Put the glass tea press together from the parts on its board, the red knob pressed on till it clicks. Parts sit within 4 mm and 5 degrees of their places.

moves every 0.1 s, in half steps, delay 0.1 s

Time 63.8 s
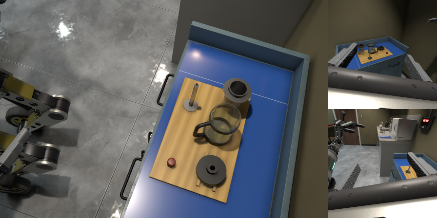C562 R435644313540507591588472463110e381705263 L439644435569507428428520434110e384694520

hold
B504500500
B515500500
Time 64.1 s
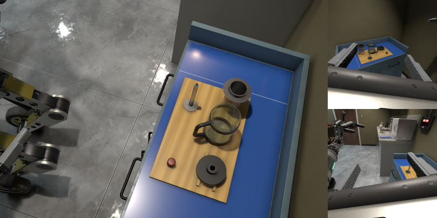C562 R435644313540507591588472463110e381705263 L439644435569507428428520434110e384694520

B530500500
B544500500
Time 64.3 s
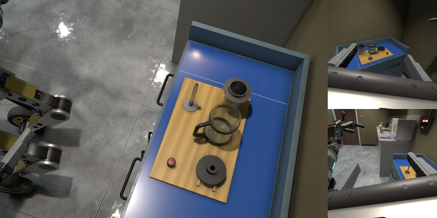C562 R438644313540507591588471463110e383705263 L443644435569507428428521434110e386693520

B554500500
B560500500
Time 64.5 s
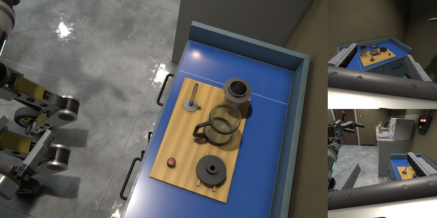C562 R448644312541507591588472463110e392705263 L453644434569507428428521434110e395693520

B561500501
B557500501
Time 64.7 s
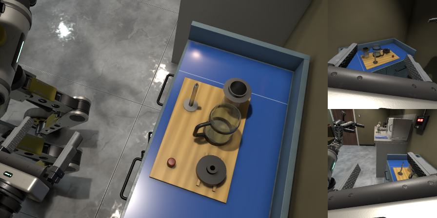C562 R462644312540507591588472463110e404705262 L466644434569507428428520434110e408693519

B549500500
B537500500
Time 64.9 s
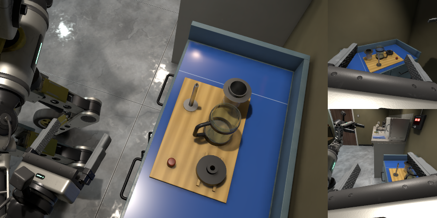C562 R474644311540507591589472463110e417705262 L479644433569507428428520434110e420693519

B523500500
B509500500
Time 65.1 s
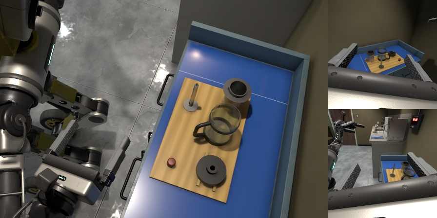C562 R482644311540507591589472463110e426705261 L486644433569507428428520434110e429693518

hold
hold
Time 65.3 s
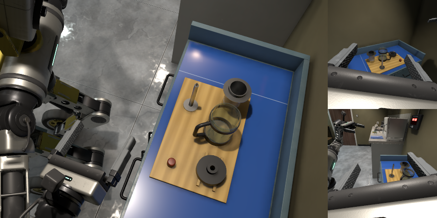C562 R483644311540507591589472463110e429705261 L487644433569507428428520434110e432693518

hold
hold
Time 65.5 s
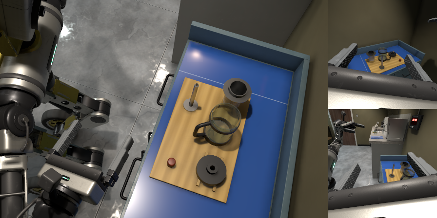C562 R482644311540507591589472463110e428705261 L486644433569507428428520434110e431693518

hold
R524512518500502503500
R549526538502504504496
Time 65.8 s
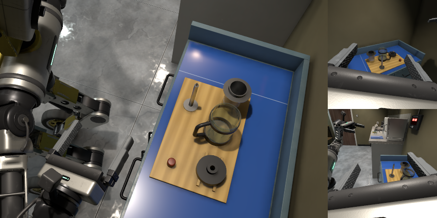C562 R482644311540507591589472463110e428705261 L486644433569507428428520434110e431693518

R568536553501504506500
R576540559502506507500
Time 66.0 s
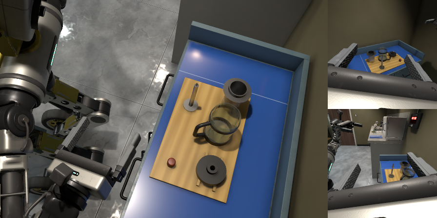C562 R487646315541507591588473462106e428705261 L487644433569507428428520434110e431694518

R581542562502508507497
R581542562502508507495
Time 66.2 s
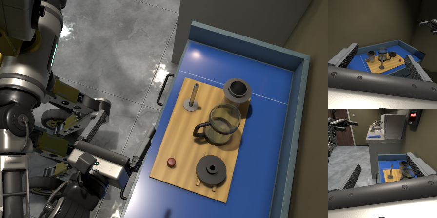C562 R495651321543508590589476460106e429704261 L487644433569507428428520434110e431693518

R582542564499512507500
R585544563497516510497
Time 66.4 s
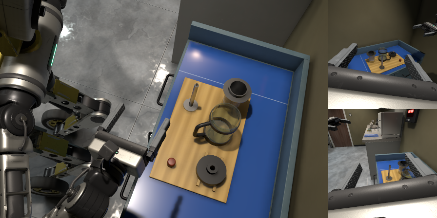C562 R504655328545509589588478458101e431702261 L487644433569507428428520434110e431693518

R585544563497520510500
R585544560497522510500
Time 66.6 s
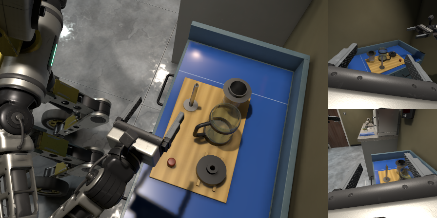C562 R513660335549512586586481453098e438702262 L487644433569507428428520434110e431693518

R583546559495522514500
R583546559492524517495
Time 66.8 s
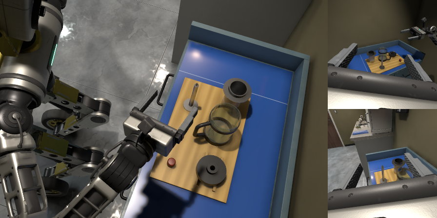C562 R522665341555514582583484447098e444702265 L487644433569507428428520434110e431693518

R582544558491528518500
R581544555490530520500
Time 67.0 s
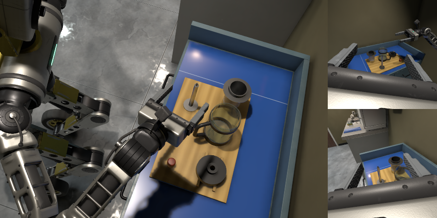C562 R530670347560520577580487441093e452702268 L487644433569507428428520434110e431693518

R578544553489532521500
R575544550489532521496
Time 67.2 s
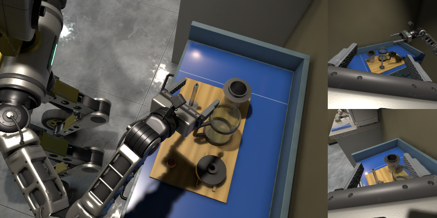C562 R539675353566527570574490433093e460700273 L487644433569507428428520434110e431693518

R567538544489530524500
R559536538490528525500
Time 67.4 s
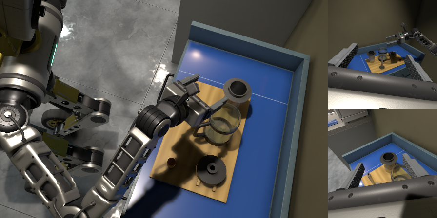C562 R547679359571536561567493426089e468698279 L487644433569507428428520434110e431693518

R553532533490528525500
R551532532489528527497
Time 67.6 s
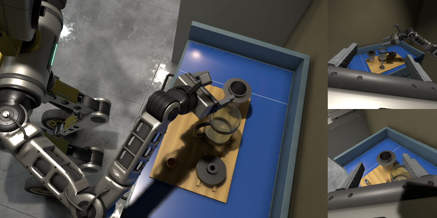C562 R553683363573545552560496420089e475696286 L487644433569507428428520434110e431693518

R550532533489528527500
R549534535489528527500
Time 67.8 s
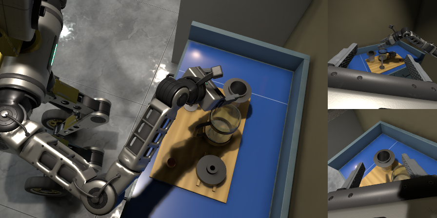C562 R559687367573554543552498415086e480693294 L487644433569507428428520434110e431693518

R547532534490526525500
R544530531490524525500
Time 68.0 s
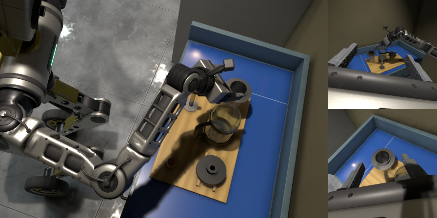C562 R564690370571562534543500410086e485690302 L487644433569507428428520434110e431693518

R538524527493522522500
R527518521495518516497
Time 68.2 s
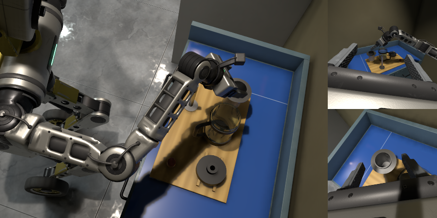C562 R569694374567570525535500406086e488686312 L487644433569507428428520434110e431693518

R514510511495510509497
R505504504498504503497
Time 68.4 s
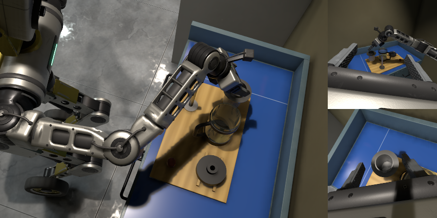C562 R572696376564575519528500404086e490684319 L487644433569507428428520434110e431693518

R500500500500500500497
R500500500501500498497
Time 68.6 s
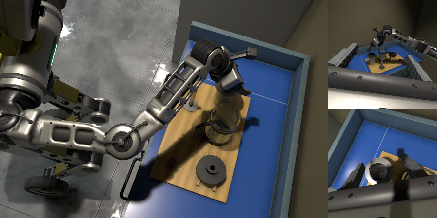C562 R572696377563576517527500404086e490683321 L487644433569507428428520434110e431693518

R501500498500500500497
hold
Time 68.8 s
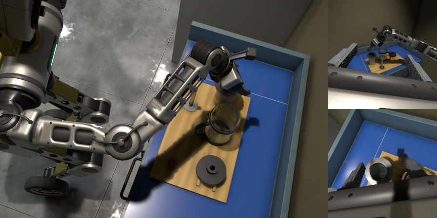C562 R572696377563576518527500404083e490683321 L487644433569507428428520434110e431694518

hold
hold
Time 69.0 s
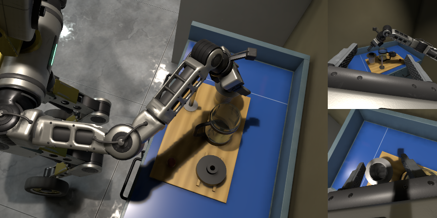C562 R572696376563576517527500404083e490683321 L487644433569507428428520434110e431694518

hold
R479506514
R464516527500500500497
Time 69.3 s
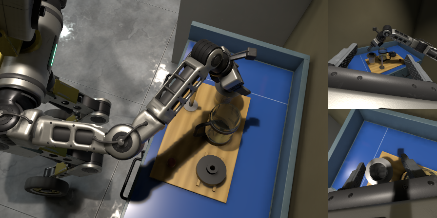C562 R572696377563576517527500404083e490683321 L487644433569507428428520434110e431694518

R475538526
R498558516
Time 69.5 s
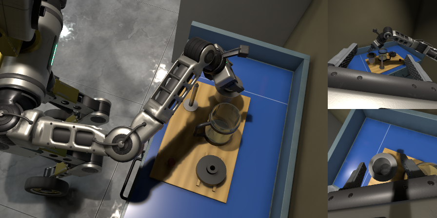C562 R568698380563576517527500404080e490684320 L487644433569507428428520434110e431694518

R508558509
R509540505
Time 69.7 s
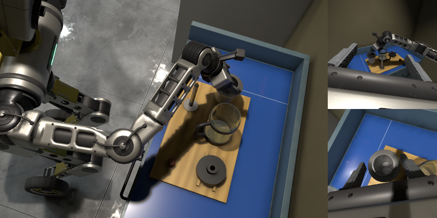C562 R568705381563576517527500404080e490688320 L487644433569507428428520434110e431694518

R506518502
R502508501500500500497
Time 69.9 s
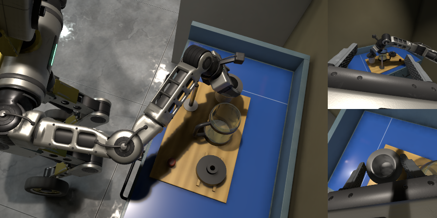C562 R569709382563576517527500404080e490690320 L487644433569507428428520434110e431694518

hold
hold
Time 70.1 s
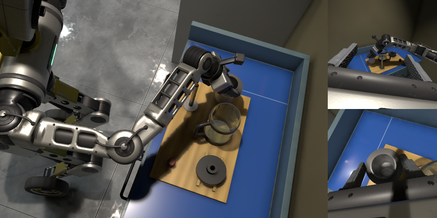C562 R569709382563576517527500404077e490690320 L487644433569507428428520434110e431694518

R500498500500500500460
R500498500500500500460
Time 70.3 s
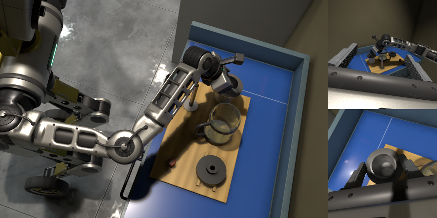C562 R569709382563576517527500404062e490690320 L487644433569507428428520434110e431694518

R500500500501500498490
R500500500501500498490
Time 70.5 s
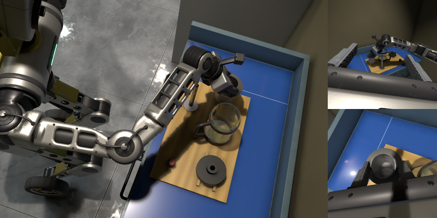C562 R569709382563576517527500404056e490690320 L487644433569507428428520434110e431694518

R501500498500500500490
hold
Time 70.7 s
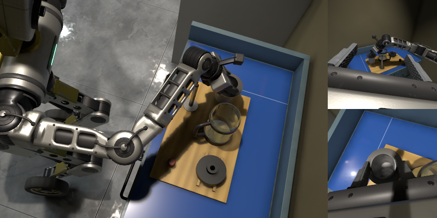C562 R569709382563575518527500404056e490691320 L487644433569507428428520434110e431694518

hold
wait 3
R498468499
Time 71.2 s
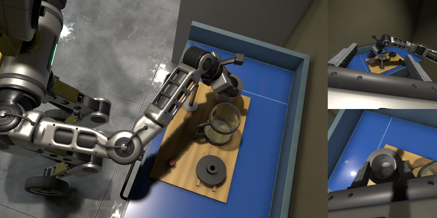C562 R569709382563576517527500404056e490690320 L487644433569507428428520434110e431694518

R498436496
R496408492500502500500
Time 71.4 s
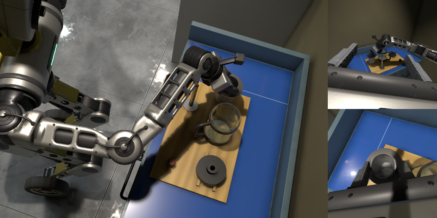C562 R569707382563576517527500404056e491689320 L487644433569507428428520434110e431694518

R498398486500506500500
R497392478500508500500
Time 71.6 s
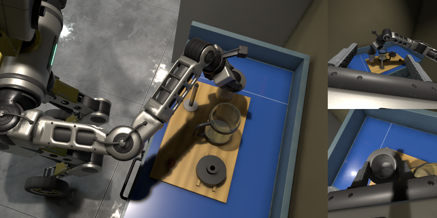C562 R569698381563576517526500404056e491684321 L487644433569507428428520434110e431694518

R494398468500508500500
R489416446500508500500
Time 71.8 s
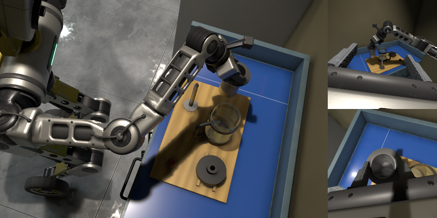C562 R569686379563576515524500403056e490677323 L487644433569507428428520434110e431694518

R484438422500510500500
R482468403500512500500e488500440
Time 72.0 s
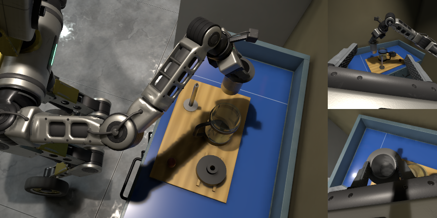C562 R568677374564576514521500402056e489672322 L487644433569507428428520434110e431694518

R480492401500514500500
R484516419500510500500
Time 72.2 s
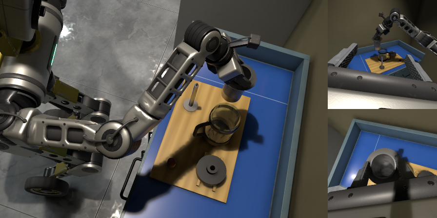C562 R566672363565576511517500401056e487671316 L487644433569507428428520434110e431694518

R489524446
R495518474
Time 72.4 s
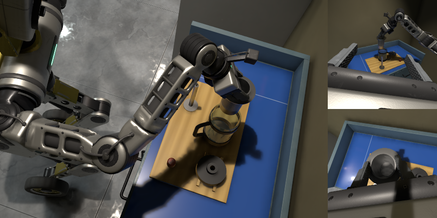C562 R564673354565575508512500401056e486674308 L487644433569507428428520434110e431694518

hold
hold
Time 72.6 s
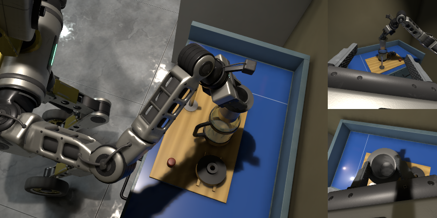C562 R563676351565575508512500401056e485676305 L487644432569507428428520434110e431694518

R500522500
R500544500501500496500
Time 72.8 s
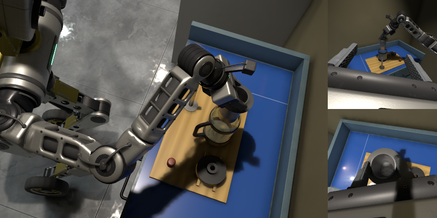C562 R563676351565576508512500401056e485676305 L487644433569507428428520434110e431694518

R500564500501500493500
R500572503500500490500
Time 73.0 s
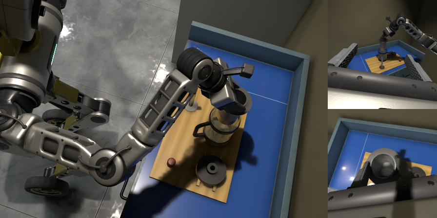C562 R563680351566575508512500401056e485679303 L487644433569507428428520434110e431694518

R502572501501500488500
R500566500503500490500
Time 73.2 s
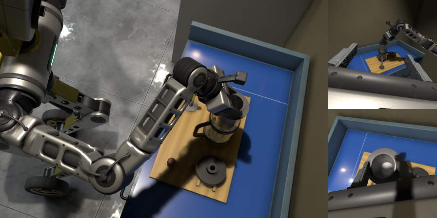C562 R563688351569572508512500401056e484684300 L487644433569507428428520434110e431694518

R500552500502500494500
R500536500
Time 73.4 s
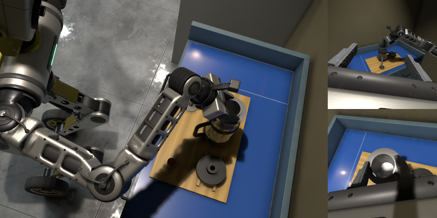C562 R563695351572569509512500401056e482689297 L487644433569507428428520434110e431694518

R496520499
R491510498
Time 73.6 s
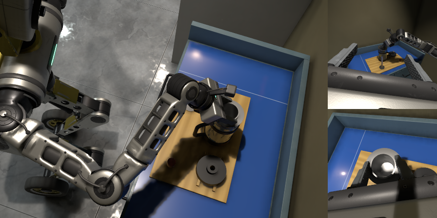C562 R563699351572569509512500401056e482692296 L487644433569507428428520434110e431694518

R493506499499500504500
R500508500498500509500
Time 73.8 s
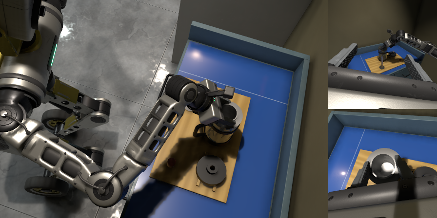C562 R562701351572569509512500401056e481693295 L487644433569507428428520434110e431694518

R504510501497500513500
R504508501499500514500
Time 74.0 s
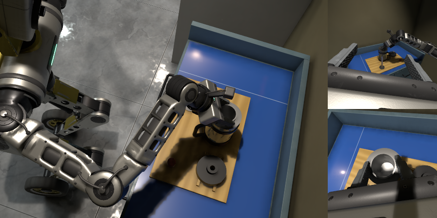C562 R562701351570571509512500401056e482692296 L487644433569507428428520434110e431694518

R502506501500500510500
hold
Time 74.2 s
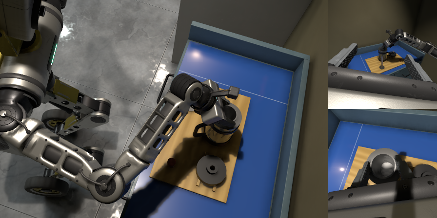C562 R563702351566575508512500401056e483691298 L487644433569507428428520434110e431694518

hold
R500502500500500500516
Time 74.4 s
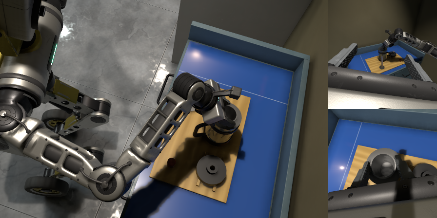C562 R563702351565576508512500401056e483691298 L487644433569507428428520434110e431694518

hold
hold
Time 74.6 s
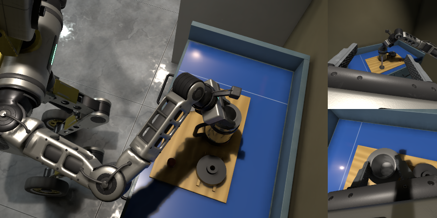C562 R563702351565576508512500401065e483691298 L487644433569507428428520434110e431694518

hold
R499496502
R485476506
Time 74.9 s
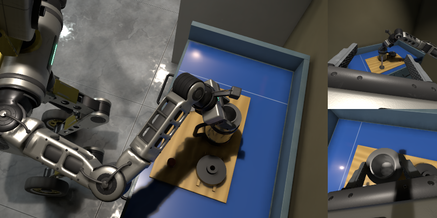C562 R563703351565576508512500401072e483691298 L487644433569507428428520434110e431694518

R469456517500498500486
R451460541502490494500
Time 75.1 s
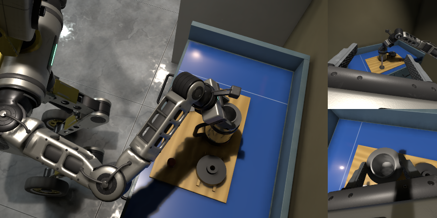C562 R562701352565576508512500401072e483690298 L487644433569507428428520434110e431694518

R438478561503482490476
R429490572501480488500
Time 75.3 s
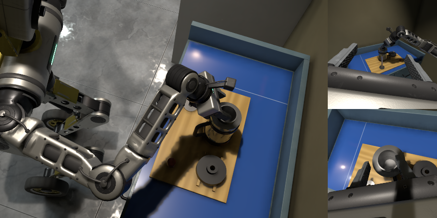C562 R557696355566574511515501401058e483689298 L487644433569507428428520434110e431694518

R429492576501480488493
R436494570503482490500
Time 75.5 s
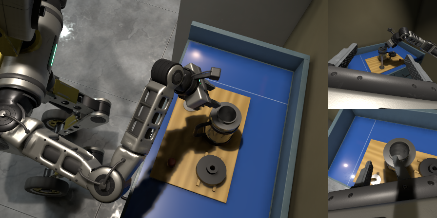C562 R549695363568571516522500403047e483689297 L487644433569507428428520434110e431694518

R448496554503486492500
R471498531501492496500
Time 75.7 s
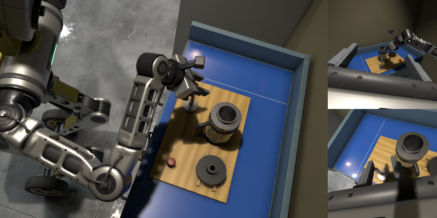C562 R542694370570568521529500404040e483690298 L487644433569507428428520434110e431694518

hold
R500500500
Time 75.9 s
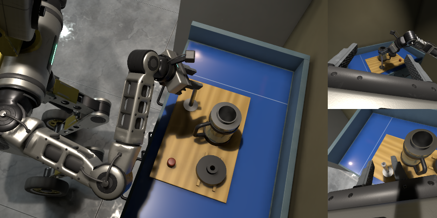C562 R538694374571567524532500405040e484690299 L487644433569507428428520434110e431694518

hold
hold
hold
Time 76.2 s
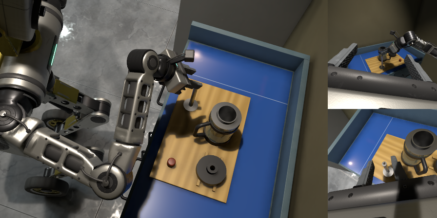C562 R538694374571567524532500405040e484690299 L487644433569507428428520434110e431694518

R508518503
R514536505500500500494
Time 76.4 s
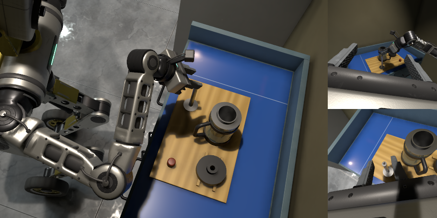C562 R539694374571567524532500405040e484690299 L487644433569507428428520434110e431694518

R515548507
R512546504500500500492
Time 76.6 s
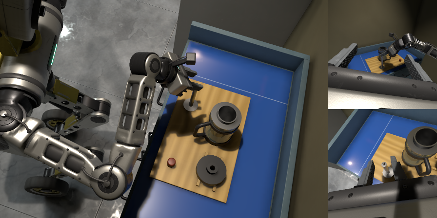C562 R540699375571567524532500405034e484692299 L487644433569507428428520434110e431694518

R509540502
R504528501
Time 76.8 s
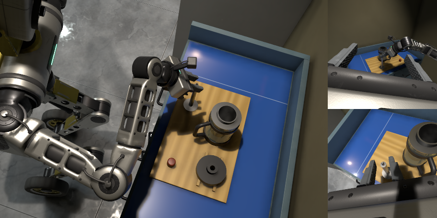C562 R541704375570567524532500405030e483695299 L487644433569507428428520434110e431694518

R502514501
hold
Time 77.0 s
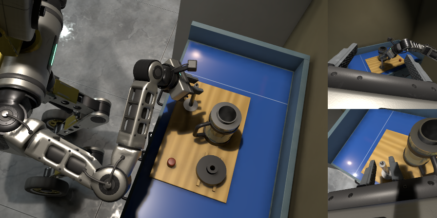C562 R542706376571567524532500405030e483697299 L487644433569507428428520434110e431694518

R500502500
R500500500502500501470
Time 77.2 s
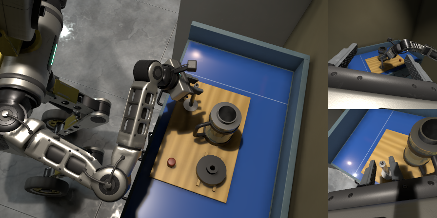C562 R542706376571567524532500405030e483697299 L487644433569507428428520434110e431694518

hold
hold
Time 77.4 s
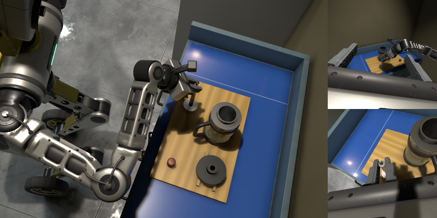C562 R542706376570567524532500405013e483697299 L487644433569507428428520434110e431694518

hold
hold
hold
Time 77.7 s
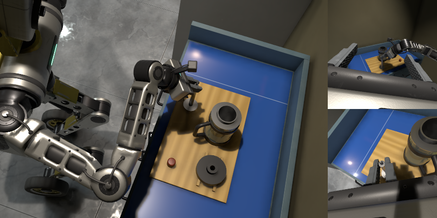C562 R542706376570567524532501405013e483697299 L487644433569507428428520434110e431694518

R502470497
R505436494
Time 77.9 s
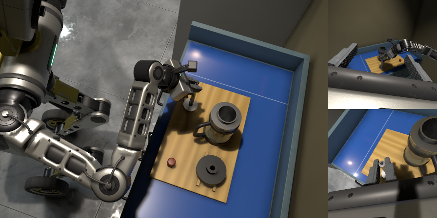C562 R542706376570567524532501405013e483697299 L487644433569507428428520434110e431694518

R510408487498504499500
R516398482498506499500
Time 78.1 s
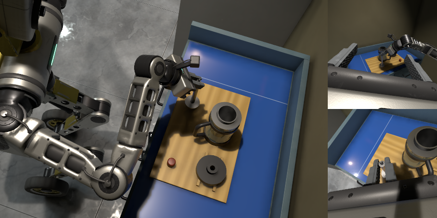C562 R543698375570567524532500405012e484694300 L487644433569507428428520434110e431694518

R520394477500508500500
R525396471501508498500
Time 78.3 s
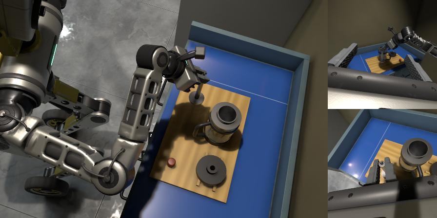C562 R545686372571567522529500404012e485688301 L487644433569507428428520434110e431694518

R535404461501510498500
R546420447500514500500
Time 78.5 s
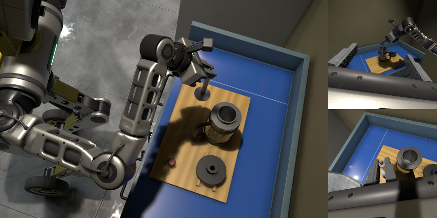C562 R547675369572567520526500404012e485681303 L487644433569507428428520434110e431694518

R557452433500518500500
R563482425498520499500
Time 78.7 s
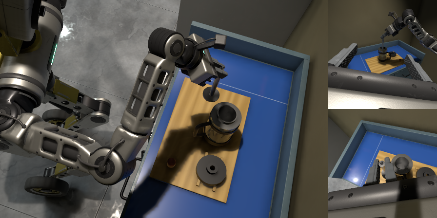C562 R553668363572567516521501402012e485676305 L487644433569507428428520434110e431694518

R554508436498514499500
R536520457
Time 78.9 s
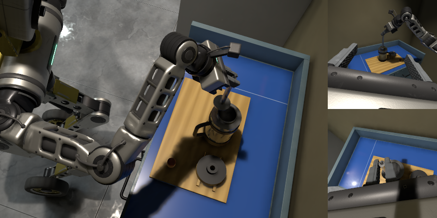C562 R560667355573567510514500401012e484674304 L487644433569507428428520434110e431694518

R519524479501502498500
R506522492
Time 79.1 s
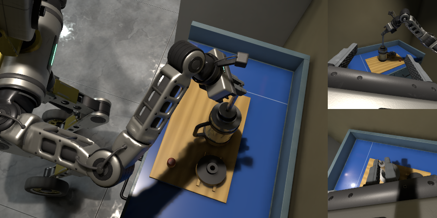C562 R563670351574567510513500401012e484675303 L487644433569507428428520434110e431694518

R500518500
R499516502
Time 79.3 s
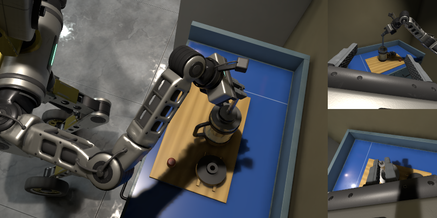C562 R563672351574567510513501401012e484677302 L487644433569507428428520434110e431694518

R499510502
R500504500
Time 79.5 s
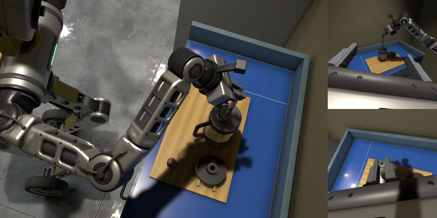C562 R563673351574567510513500401012e484678301 L487644433569507428428520434110e431694518

hold
hold
R500524500
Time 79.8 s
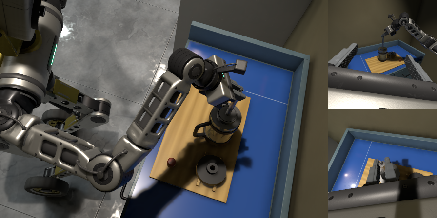C562 R563674351574567510513500401012e484678301 L487644433569507428428520434110e431694518

R500550500
R500570500
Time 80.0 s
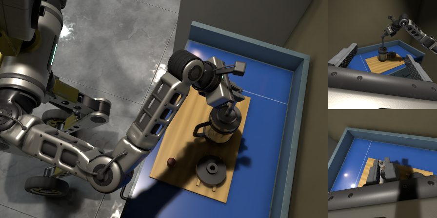C562 R563677351574567509512500401012e484679301 L487644433569507428428520434110e431694518

R499578502499500502500
R498576499
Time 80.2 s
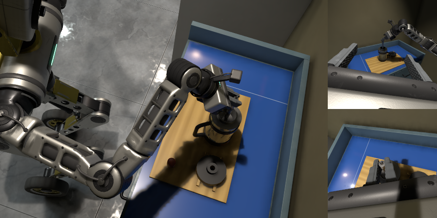C562 R563685351574567509512500401012e483684299 L487644433569507428428520434110e431694518

R500566500
R500548500
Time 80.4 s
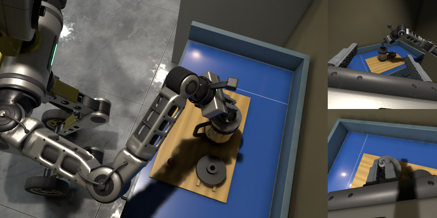C562 R563693351573567509512500401012e482688297 L487644433569507428428520434110e431694518

R500534500500500500522
R499516502
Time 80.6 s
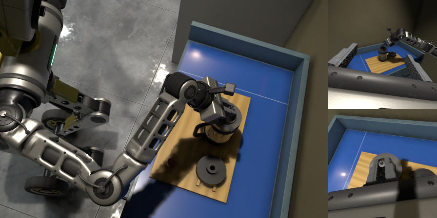C562 R563697351573567509512500401012e482691296 L487644433569507428428520434110e431694518

hold
hold
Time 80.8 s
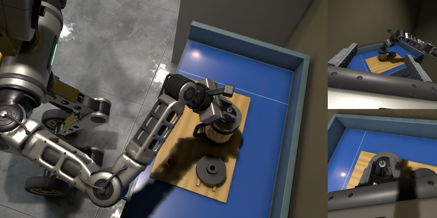C562 R563699351574567509512500401034e481692295 L487644433569507428428520434110e431694518

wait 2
R478482496
R457466487500502500507
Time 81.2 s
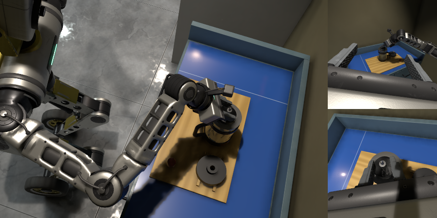C562 R563699351574567509512500401034e481692295 L487644433569507428428520434110e431694518

R455474457501508498500
R463502426500514500510
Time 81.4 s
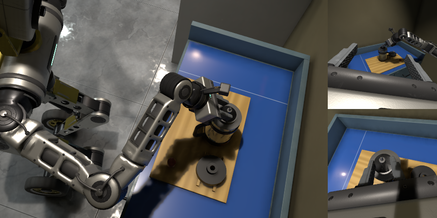C562 R558695350574567509512500401041e480691293 L487644433569507428428520434110e431694518

R477532409500520500500
R485550408500522497505
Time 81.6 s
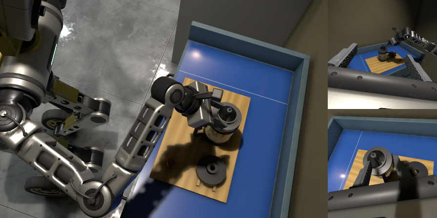C562 R554695343574567505507500400051e476692288 L487644433569507428428520434110e431694518

R490564414500520497500
R491570423500516500500
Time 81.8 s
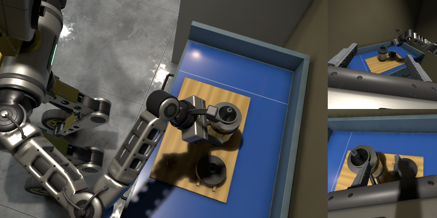C562 R553700333575566499499500400056e471694282 L487644433569507428428520434110e431694518

R492564438500512500500
R493552454500508500500
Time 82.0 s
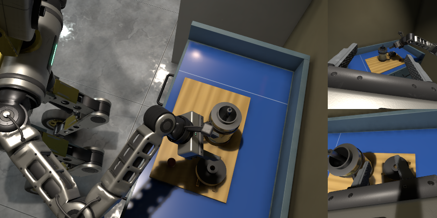C562 R552707324575566495493500400056e466698277 L487644433569507428428520434110e431694518

R497530475
R499510492500502500503
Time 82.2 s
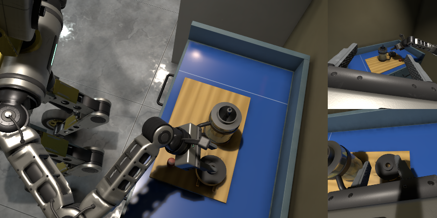C562 R551713319575565492489500401056e462700275 L487644433569507428428520434110e431694518

hold
hold
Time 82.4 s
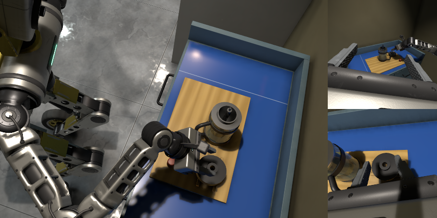C562 R551714318575565492489500401059e461701274 L487644433569507428428520434110e431694518

hold
hold
R508518499
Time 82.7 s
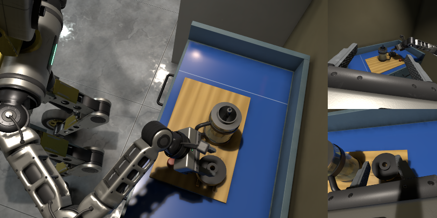C562 R551714318575565492489500401059e461701274 L487644433569507428428520434110e431694518

R514536498500500500494
R516546499
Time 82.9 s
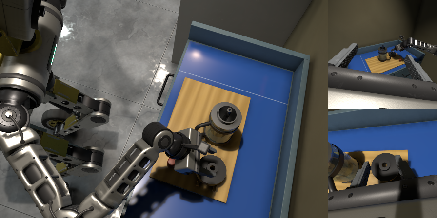C562 R552717318575565491489500401058e461701274 L487644433569507428428520434110e431694518

R513546500500500500495e497512500
R508540499
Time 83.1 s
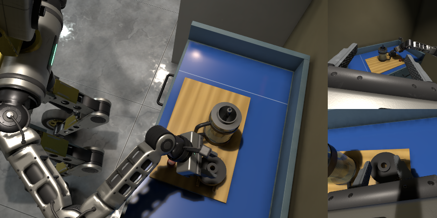C562 R553721318575565491489500401048e461703275 L487644433569507428428520434110e431694518

R504530498
R503516500
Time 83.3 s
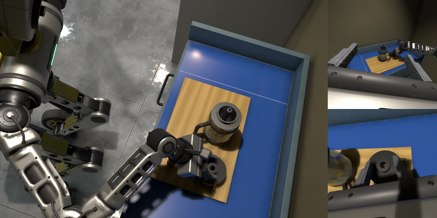C562 R554725318575566491489500401048e461704275 L487644433569507428428520434110e431694518

hold
hold
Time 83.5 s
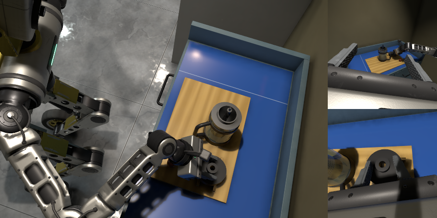C562 R554727318575565492489500401048e461705275 L487644433569507428428520434110e431694518

R500500500500500500460
R500500500500500500460
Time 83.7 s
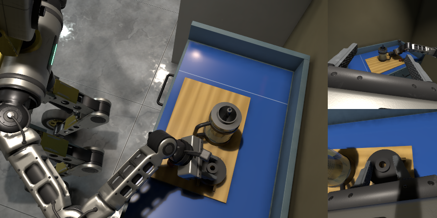C562 R554727318575565491489500401048e461705275 L487644433569507428428520434110e431694518

R500500500500500500460
R500500500500500500490
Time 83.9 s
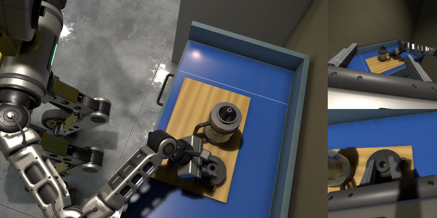C562 R554727318575565491489500401030e461705275 L487644433569507428428520434110e431694518

R500500500500500500490
R500500500500500500490
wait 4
R500470503
R501438506500498500500
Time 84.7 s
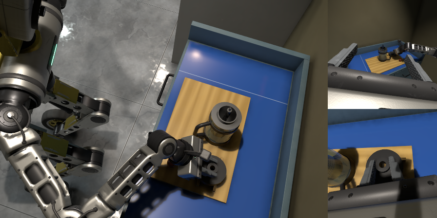C562 R554727318575566491489500401030e461705275 L487644433569507428428520434110e431694518

R503412512500496500500
R505404519500494500500
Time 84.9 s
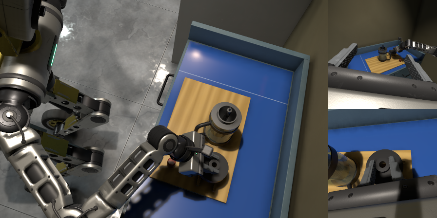C562 R555718318575566492490500401030e462703275 L487644433569507428428520434110e431694518

R506398525500494500500
R506398528500494500500
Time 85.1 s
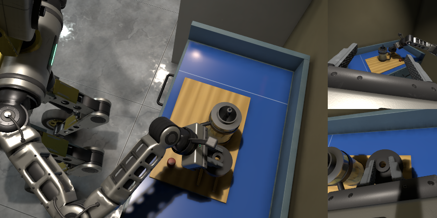C562 R555708321575566494492500400030e465699277 L487644433569507428428520434110e431694518

R508398529500492500500
R510402536498492499500
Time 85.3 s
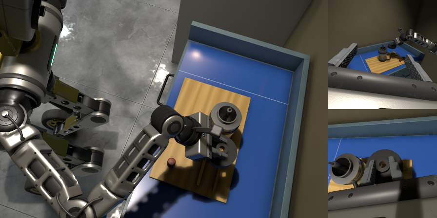C562 R556697324575566496494500400030e469695279 L487644433569507428428520434110e431694518

R512412553498490499500
R516428571500486497500
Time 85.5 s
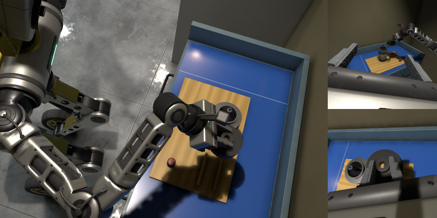C562 R557687328576566498497500400030e472690283 L487644433569507428428520434110e431694518

R522458586501482496500
R523490594501480493500
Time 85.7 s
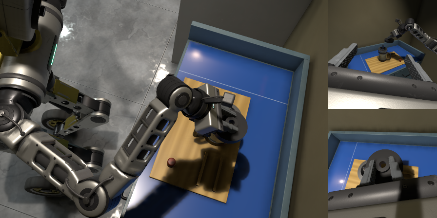C562 R559680336576565502503500400030e477685289 L487644433569507428428520434110e431693518

R519528577501486483500e512516517
R508552552502492474500e496542489
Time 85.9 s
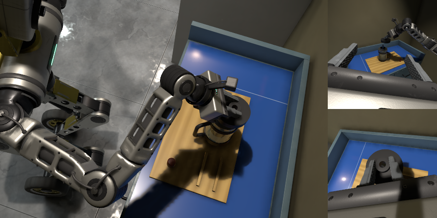C562 R562680346578562508510500401030e480684294 L487644433569507428428520434110e431693518

R498558522504496475500
R495546506505498481500
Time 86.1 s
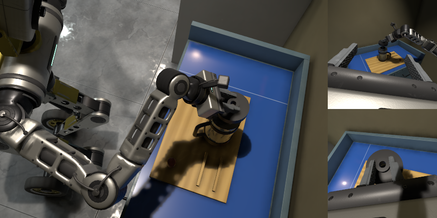C562 R562686351583554510512499401030e480688293 L487644433569507428428520434110e431693518

R496524499503500490500
R497510500
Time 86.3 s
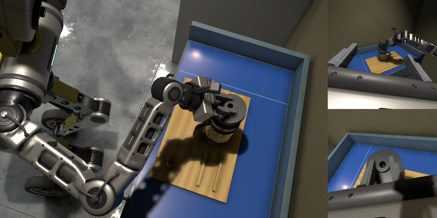C562 R561690351587549511512500401030e478693291 L487644433569507428428520434110e431693518

hold
R500500500
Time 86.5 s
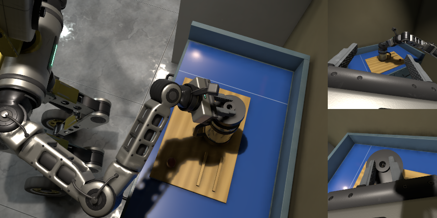C562 R561691351587548511512500401030e478694290 L487644433569507428428520434110e431693518

hold
hold
R500498500
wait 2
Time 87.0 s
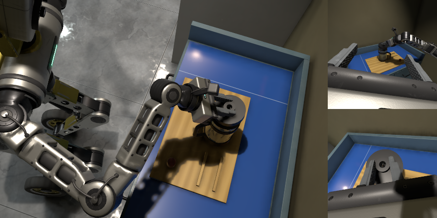C562 R561691351587549511512500401030e478694290 L487644433569507428428520434110e431693518

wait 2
R500504500
R502506501
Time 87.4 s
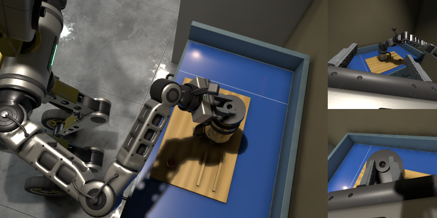C562 R561691351587549511512500401030e478694290 L487644433569507428428520434110e431693518

R506506499
R507504501499500502500
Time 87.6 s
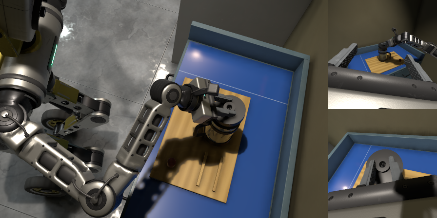C562 R562691351587549511512500401030e478694290 L487644433569507428428520434110e431693518

R502506501498500509500
R497508500499500512500
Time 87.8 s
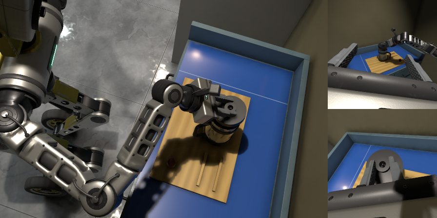C562 R562692351586550511512500401030e478694290 L487644433569507428428520434110e431693518

R494510501497500513500
R497510500499500512500
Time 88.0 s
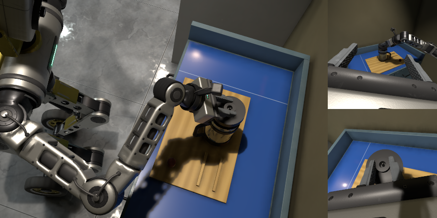C562 R562693351584554510512500401030e479694291 L487644433569507428428520434110e431693518

R503508500
R507508501500500503500
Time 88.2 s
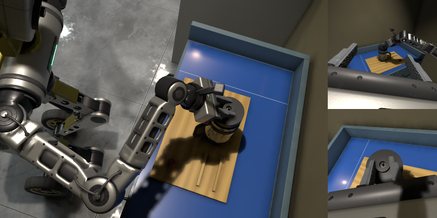C562 R562694351581557510512500401030e479693292 L487644433569507428428520434110e431693518

R504510501499500504500
R502510501498500509500
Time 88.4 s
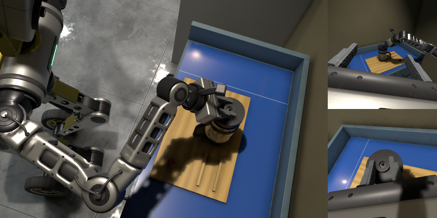C562 R562695351581558510512500401030e479693292 L487644433569507428428520434110e431693518

R501510498499500514500
R500510500499500514500
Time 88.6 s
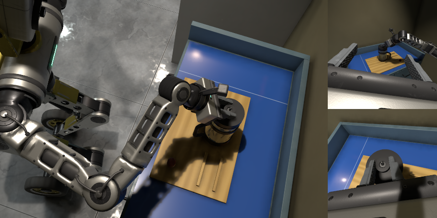C562 R563696351579561510512500401030e480693293 L487644433569507428428520434110e431693518

R500508500498500509500
R500506500
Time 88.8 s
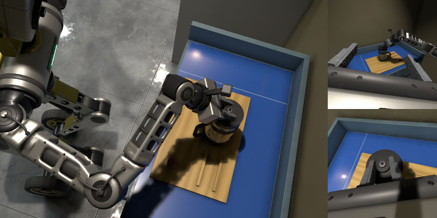C562 R563697351575565509512500401030e481692294 L487644433569507428428520434110e431693518

hold
hold
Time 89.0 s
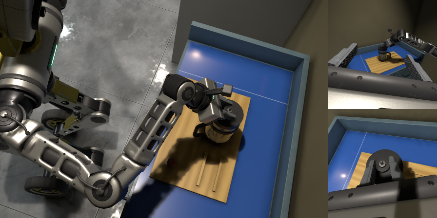C562 R563697351575565509512500401030e481692295 L487644433569507428428520434110e431693518

R500502500500500500516
hold
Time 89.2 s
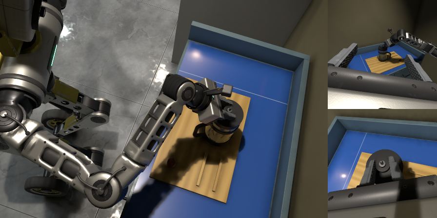C562 R563698351575565509512500401030e481692295 L487644433569507428428520434110e431693518

hold
hold
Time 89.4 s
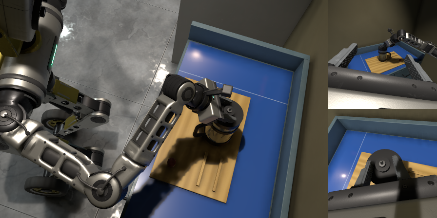C562 R563698351575565509512500401046e481692295 L487644433569507428428520434110e431693518

R491492498
R468474496
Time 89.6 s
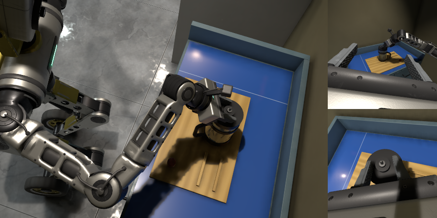C562 R562698351575565509512500401046e481692295 L487644433569507428428520434110e431693518

R445464486500502500500
R426480465500506503500
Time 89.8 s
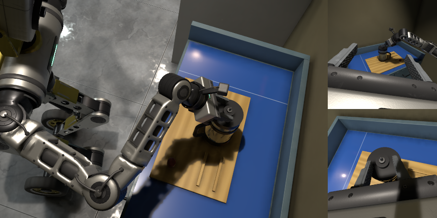C562 R558694350575565509512500401046e480691293 L487644433569507428428520434110e431693518

R416506448499512504503
R414528438499516507500
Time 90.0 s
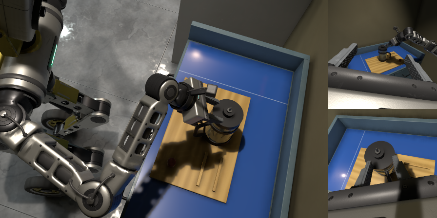C562 R550693346575566507509500400046e477690289 L487644433569507428428520434110e431693518

R419546438499518507503
R427562441499516507500
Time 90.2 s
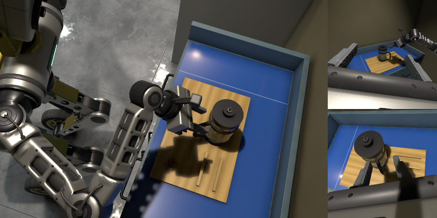C562 R541696339574567502503500400050e472692283 L487644433569507428428520434110e431693518

R433574446499512507500
R438580450501510506500
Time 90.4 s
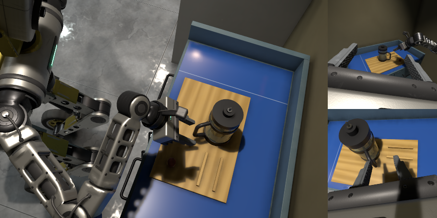C562 R533703333573569498498500400050e466694277 L487644433569507428428520434110e431693518

R443580456499508504500
R453570463500506503500
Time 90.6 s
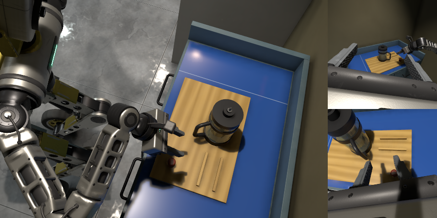C562 R527712328572570496494500400050e458697271 L487644433569507428428520434110e431693518

R467552474500506503500e453502476
R484526488
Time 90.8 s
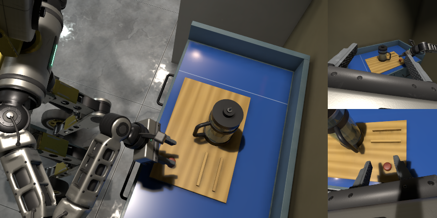C562 R522719325571570495492500400050e451699267 L487644433569507428428520434110e431693518

R495508496
hold
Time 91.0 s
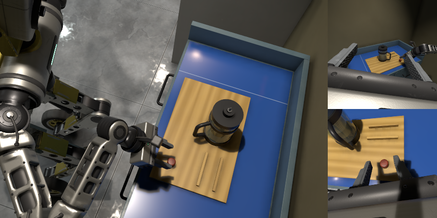C562 R521720324571571494491500400050e448699266 L487644433569507428428520434110e431693518

R500500500
R504506501
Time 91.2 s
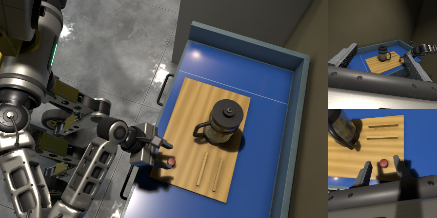C562 R521721324570571494491500400050e448699266 L487644433569507428428520434110e431694518

R510522500
R514538498500500500496
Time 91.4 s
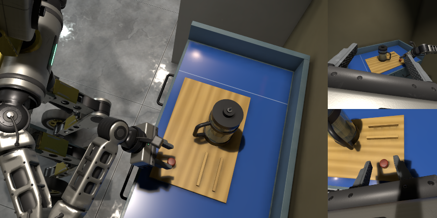C562 R521722324570571494491500400050e448699266 L487644433569507428428520434110e431694518

R514546498
R513546500500500500496
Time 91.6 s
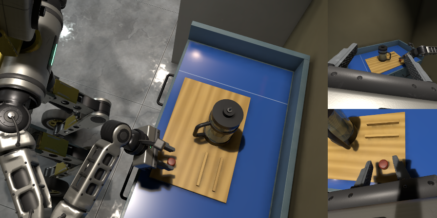C562 R523726323570571494491500400046e448701266 L487644433569507428428520434110e431694518

R508538499
R506524499
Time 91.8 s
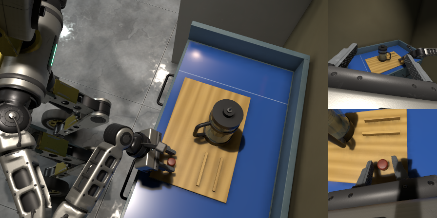C562 R524731323570571494491500400042e448703267 L487644433569507428428520434110e431694518

R501510498
hold
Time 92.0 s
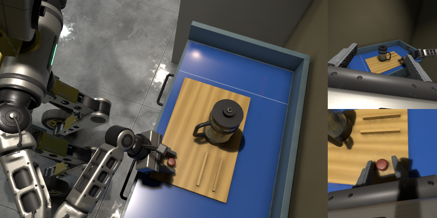C562 R525733323570571494491500400042e448704267 L487644433569507428428520434110e431694518

hold
R499500502500500500460
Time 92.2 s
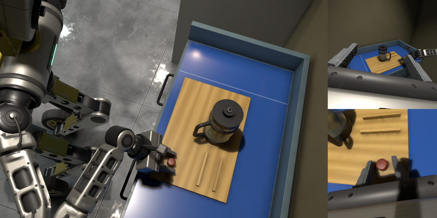C562 R525733323570571494491500400042e448704267 L487644433569507428428520434110e431694518

R500500500500500500460
R500500500500500500475
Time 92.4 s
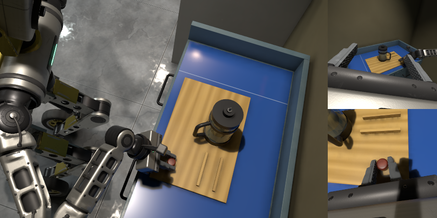C562 R525733323570571494491500400025e448704267 L487644433569507428428520434110e431694518

hold
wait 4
R503470502
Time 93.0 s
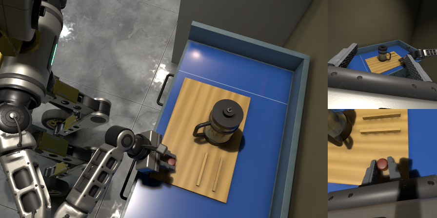C562 R525733323570571494491500400025e448704267 L487644433569507428428520434110e431694518

R506438505500498500500
R514412511500496500500
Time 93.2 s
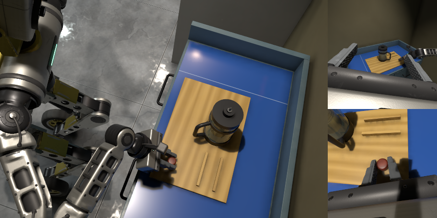C562 R525729324570571494491500400025e448703267 L487644433569507428428520434110e431694518

R523402516500496500500
R527396518500494500500
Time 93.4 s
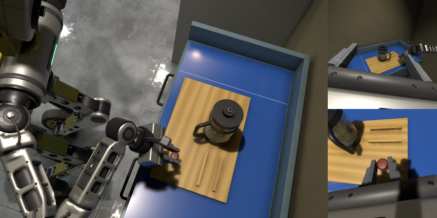C562 R527719325570571495493500400025e451701268 L487644433569507428428520434110e431694518

R527396521500494500500e549460525
R530398523500494500500e553454533
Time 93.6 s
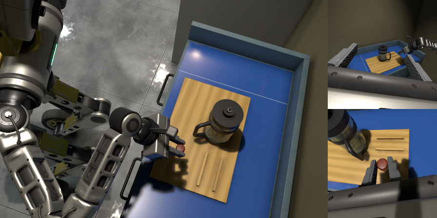C562 R530708327570571497495500400025e456698270 L487644433569507428428520434110e431694518

R538402527498494499500
R549412535498492499500
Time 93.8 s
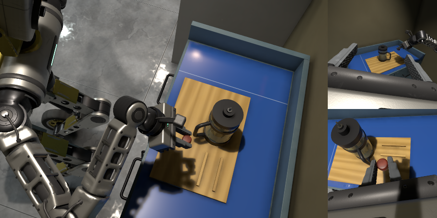C562 R533697330570571498497500400025e462693274 L487644433569507428428520434110e431693518

R561426545500490500500
R574448555501488498500
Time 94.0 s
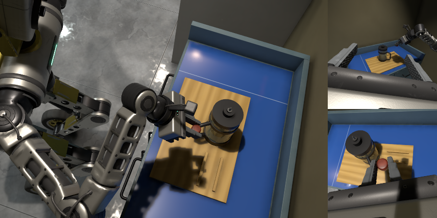C562 R539688334570571500501500400025e468688279 L487644433569507428428521434110e431693518

R582472561501488498500
R586494562500488497500
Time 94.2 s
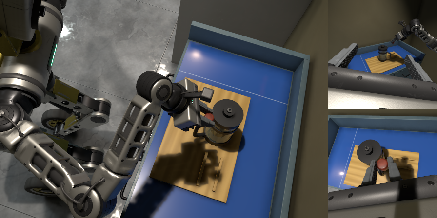C562 R547684340570571504505500400025e474685286 L487644433569507428428520434110e431693518

R582508561500486497500
R560526544
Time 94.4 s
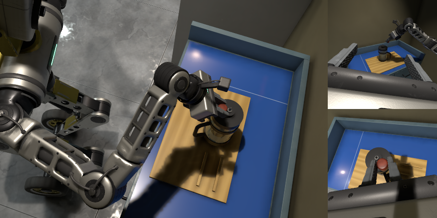C562 R558684348570571508511500401025e482683296 L487644433569507428428520434110e431693518

R534536524
R515528509
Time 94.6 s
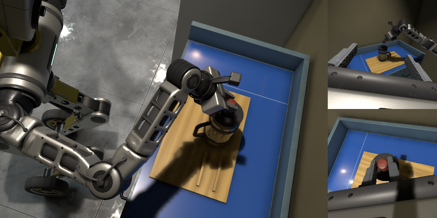C562 R561686351570571508512500401025e483683298 L487644433569507428428520434110e431693518

R506512502
hold
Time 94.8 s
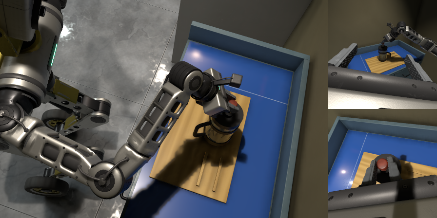C562 R563689351570571509512500401025e483685299 L487644433569507428428520434110e431693518

hold
hold
hold
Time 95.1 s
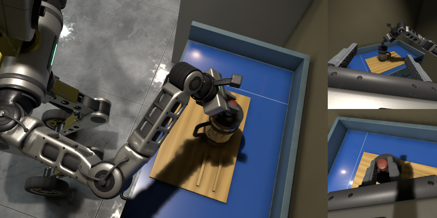C562 R563689351570571509512500401025e483685299 L487644433569507428428520434110e431694518

R500502500
R500506500
R500510500
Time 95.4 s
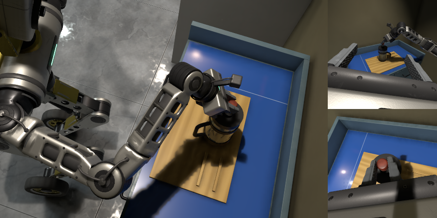C562 R563689351570571509512500401025e483685299 L487644433569507428428520434110e431694518

R500512500
R500510500
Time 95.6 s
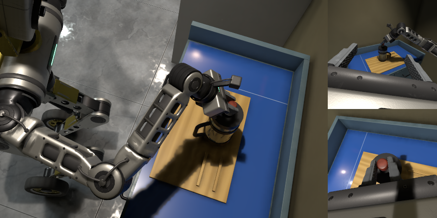C562 R563690351570571509512500401025e483686298 L487644433569507428428520434110e431694518

R500510500
R500512500
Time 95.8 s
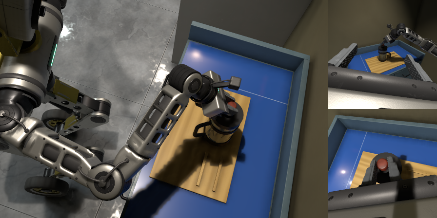C562 R563691351570571509512500401025e483687298 L487644433569507428428520434110e431694518

R500512500500500503500
R500512500
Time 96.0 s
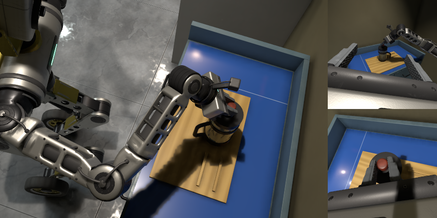C562 R563692351570570509512500401025e483687298 L487644433569507428428520434110e431694518

R500518500
R498522499499500504500
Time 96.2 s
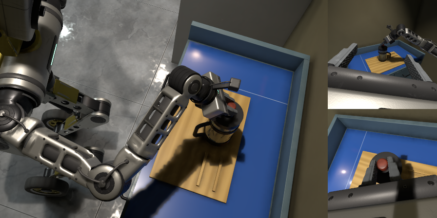C562 R562692351571570509512500401025e483688298 L486644433569507428428521434110e431694518

R500528500
R500532500
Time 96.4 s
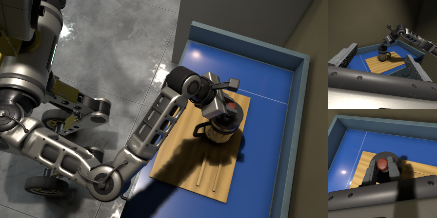C562 R562692351571570509512500401025e483688297 L486644433569507428428521434110e431694518

R501536498498500509500
R503502500500500500500
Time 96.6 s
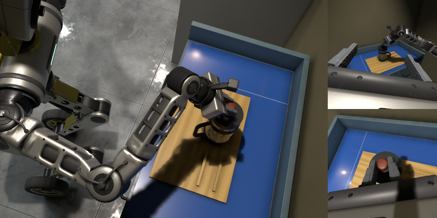C562 R562693351571570509512500401025e482688297 L486644433569507428428521434110e431694518

hold
hold
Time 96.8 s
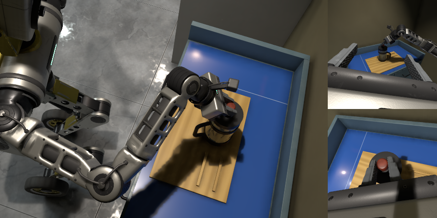C562 R562692351571570509512500401025e482688297 L487644433569507428428520434110e431694518

hold
hold
hold
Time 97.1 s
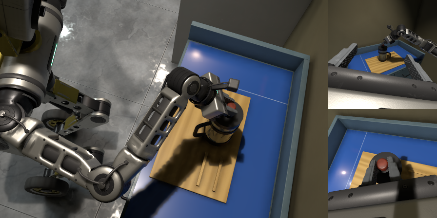C562 R563692351571570509512500401025e482688297 L487644433569507428428520434110e431694518

R500492500
R500482500
R500474500
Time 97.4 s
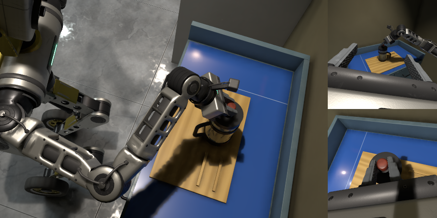C562 R563692351571570509512500401025e483688297 L487644433569507428428520434110e431693518

R499476502500500500500
R500486500
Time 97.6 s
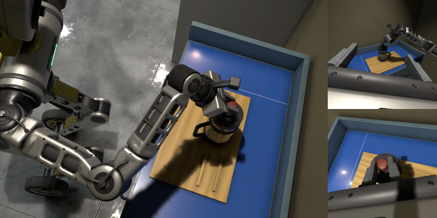C562 R562690351571570509512500401025e483686298 L487644433569507428428520434110e431693518

R500494500
hold
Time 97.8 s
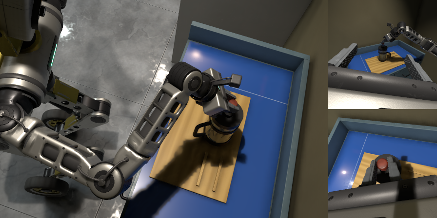C562 R562688351571570509512500401025e483685299 L487644433569507428428520434110e431693518

R500498500
hold
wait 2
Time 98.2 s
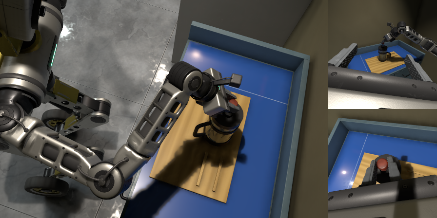C562 R563688351571570509512500401025e483685299 L487644433569507428428520434110e431693518

R502500501
hold
hold
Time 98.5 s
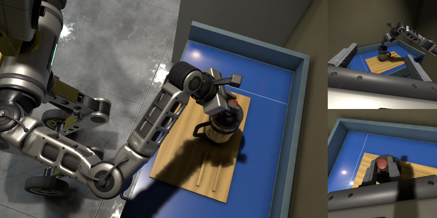C562 R563688351571570509512500401025e483685299 L487644433569507428428520434110e431693518

hold
R498510499
R500520497499500502500
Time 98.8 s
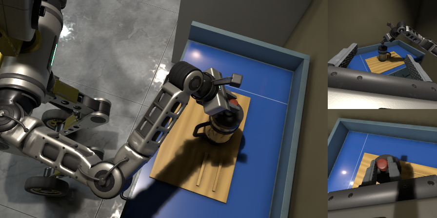C562 R563688351571570509512500401025e483685299 L487644433569507428428520434110e431693518

R500524497
R500520500499500502519
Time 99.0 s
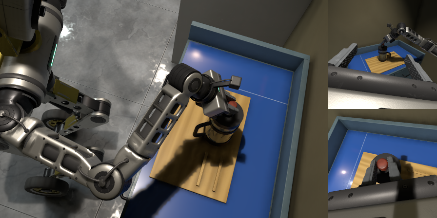C562 R563690351570570509512500401025e483686298 L487644433569507428428520434110e431694518

R500512500
hold
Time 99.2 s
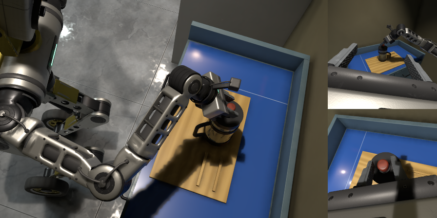C562 R563692351570571508512500401044e483687298 L487644433569507428428520434110e431694518

hold
R496498499
R481478498
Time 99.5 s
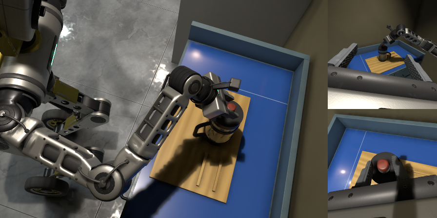C562 R563692351570571508512500401044e483687298 L487644433569507428428520434110e431694518

R464456495500500500506
R441446492
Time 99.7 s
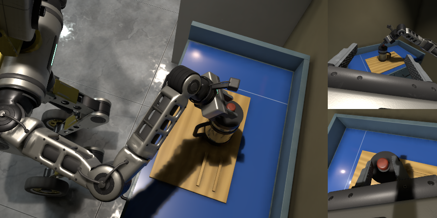C562 R561691351570571508512500401044e482687297 L487644433569507428428520434110e431694518

R420448489500500500507
R410454489
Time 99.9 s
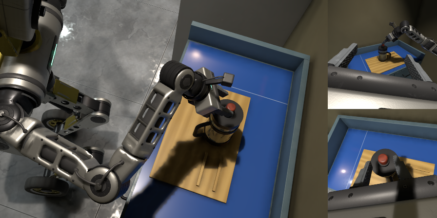C562 R555685350570571508512500401050e481684295 L487644433569507428428520434110e431694518

R410460489501500498503
R423472491
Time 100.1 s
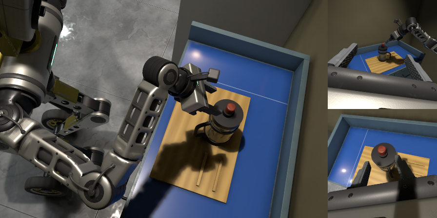C562 R546680349571570509512500401057e479682292 L487644433569507428428520434110e431694518

R441480492
R468488496
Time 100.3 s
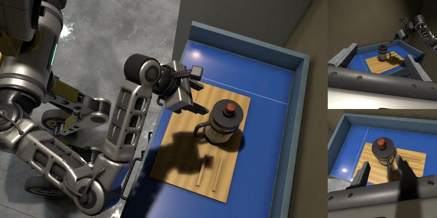C562 R537677348571570509512500401060e476681289 L487644433569507428428520434110e431694518

hold
R500500500
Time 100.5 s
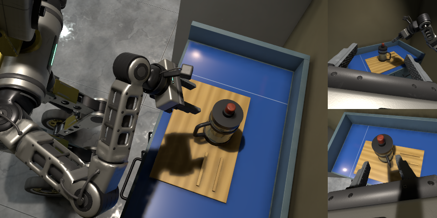C562 R533675347571570509512500401060e476680288 L487644433569507428428520434110e431694518

hold
hold
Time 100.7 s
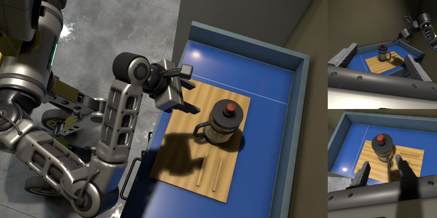C562 R533675347571570509512500401060e476680288 L487644433569507428428520434110e431694518

hold
hold
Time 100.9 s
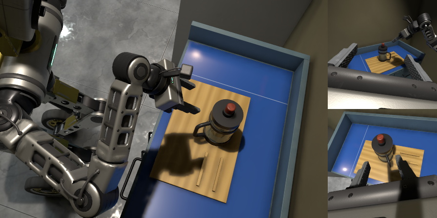C562 R533675347571570509512500401060e476680288 L487644433569507428428520434110e431694518

hold
hold
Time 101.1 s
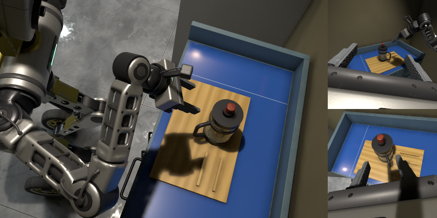C562 R533675347571570509512500401060e476680288 L487644433569507428428520434110e431694518

hold
hold
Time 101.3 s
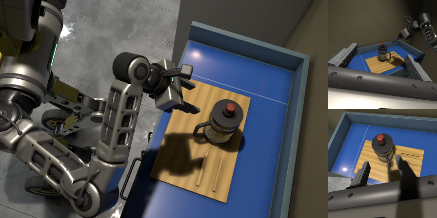C562 R533675347571570509512500401060e476680288 L487644433569507428428520434110e431694518

done
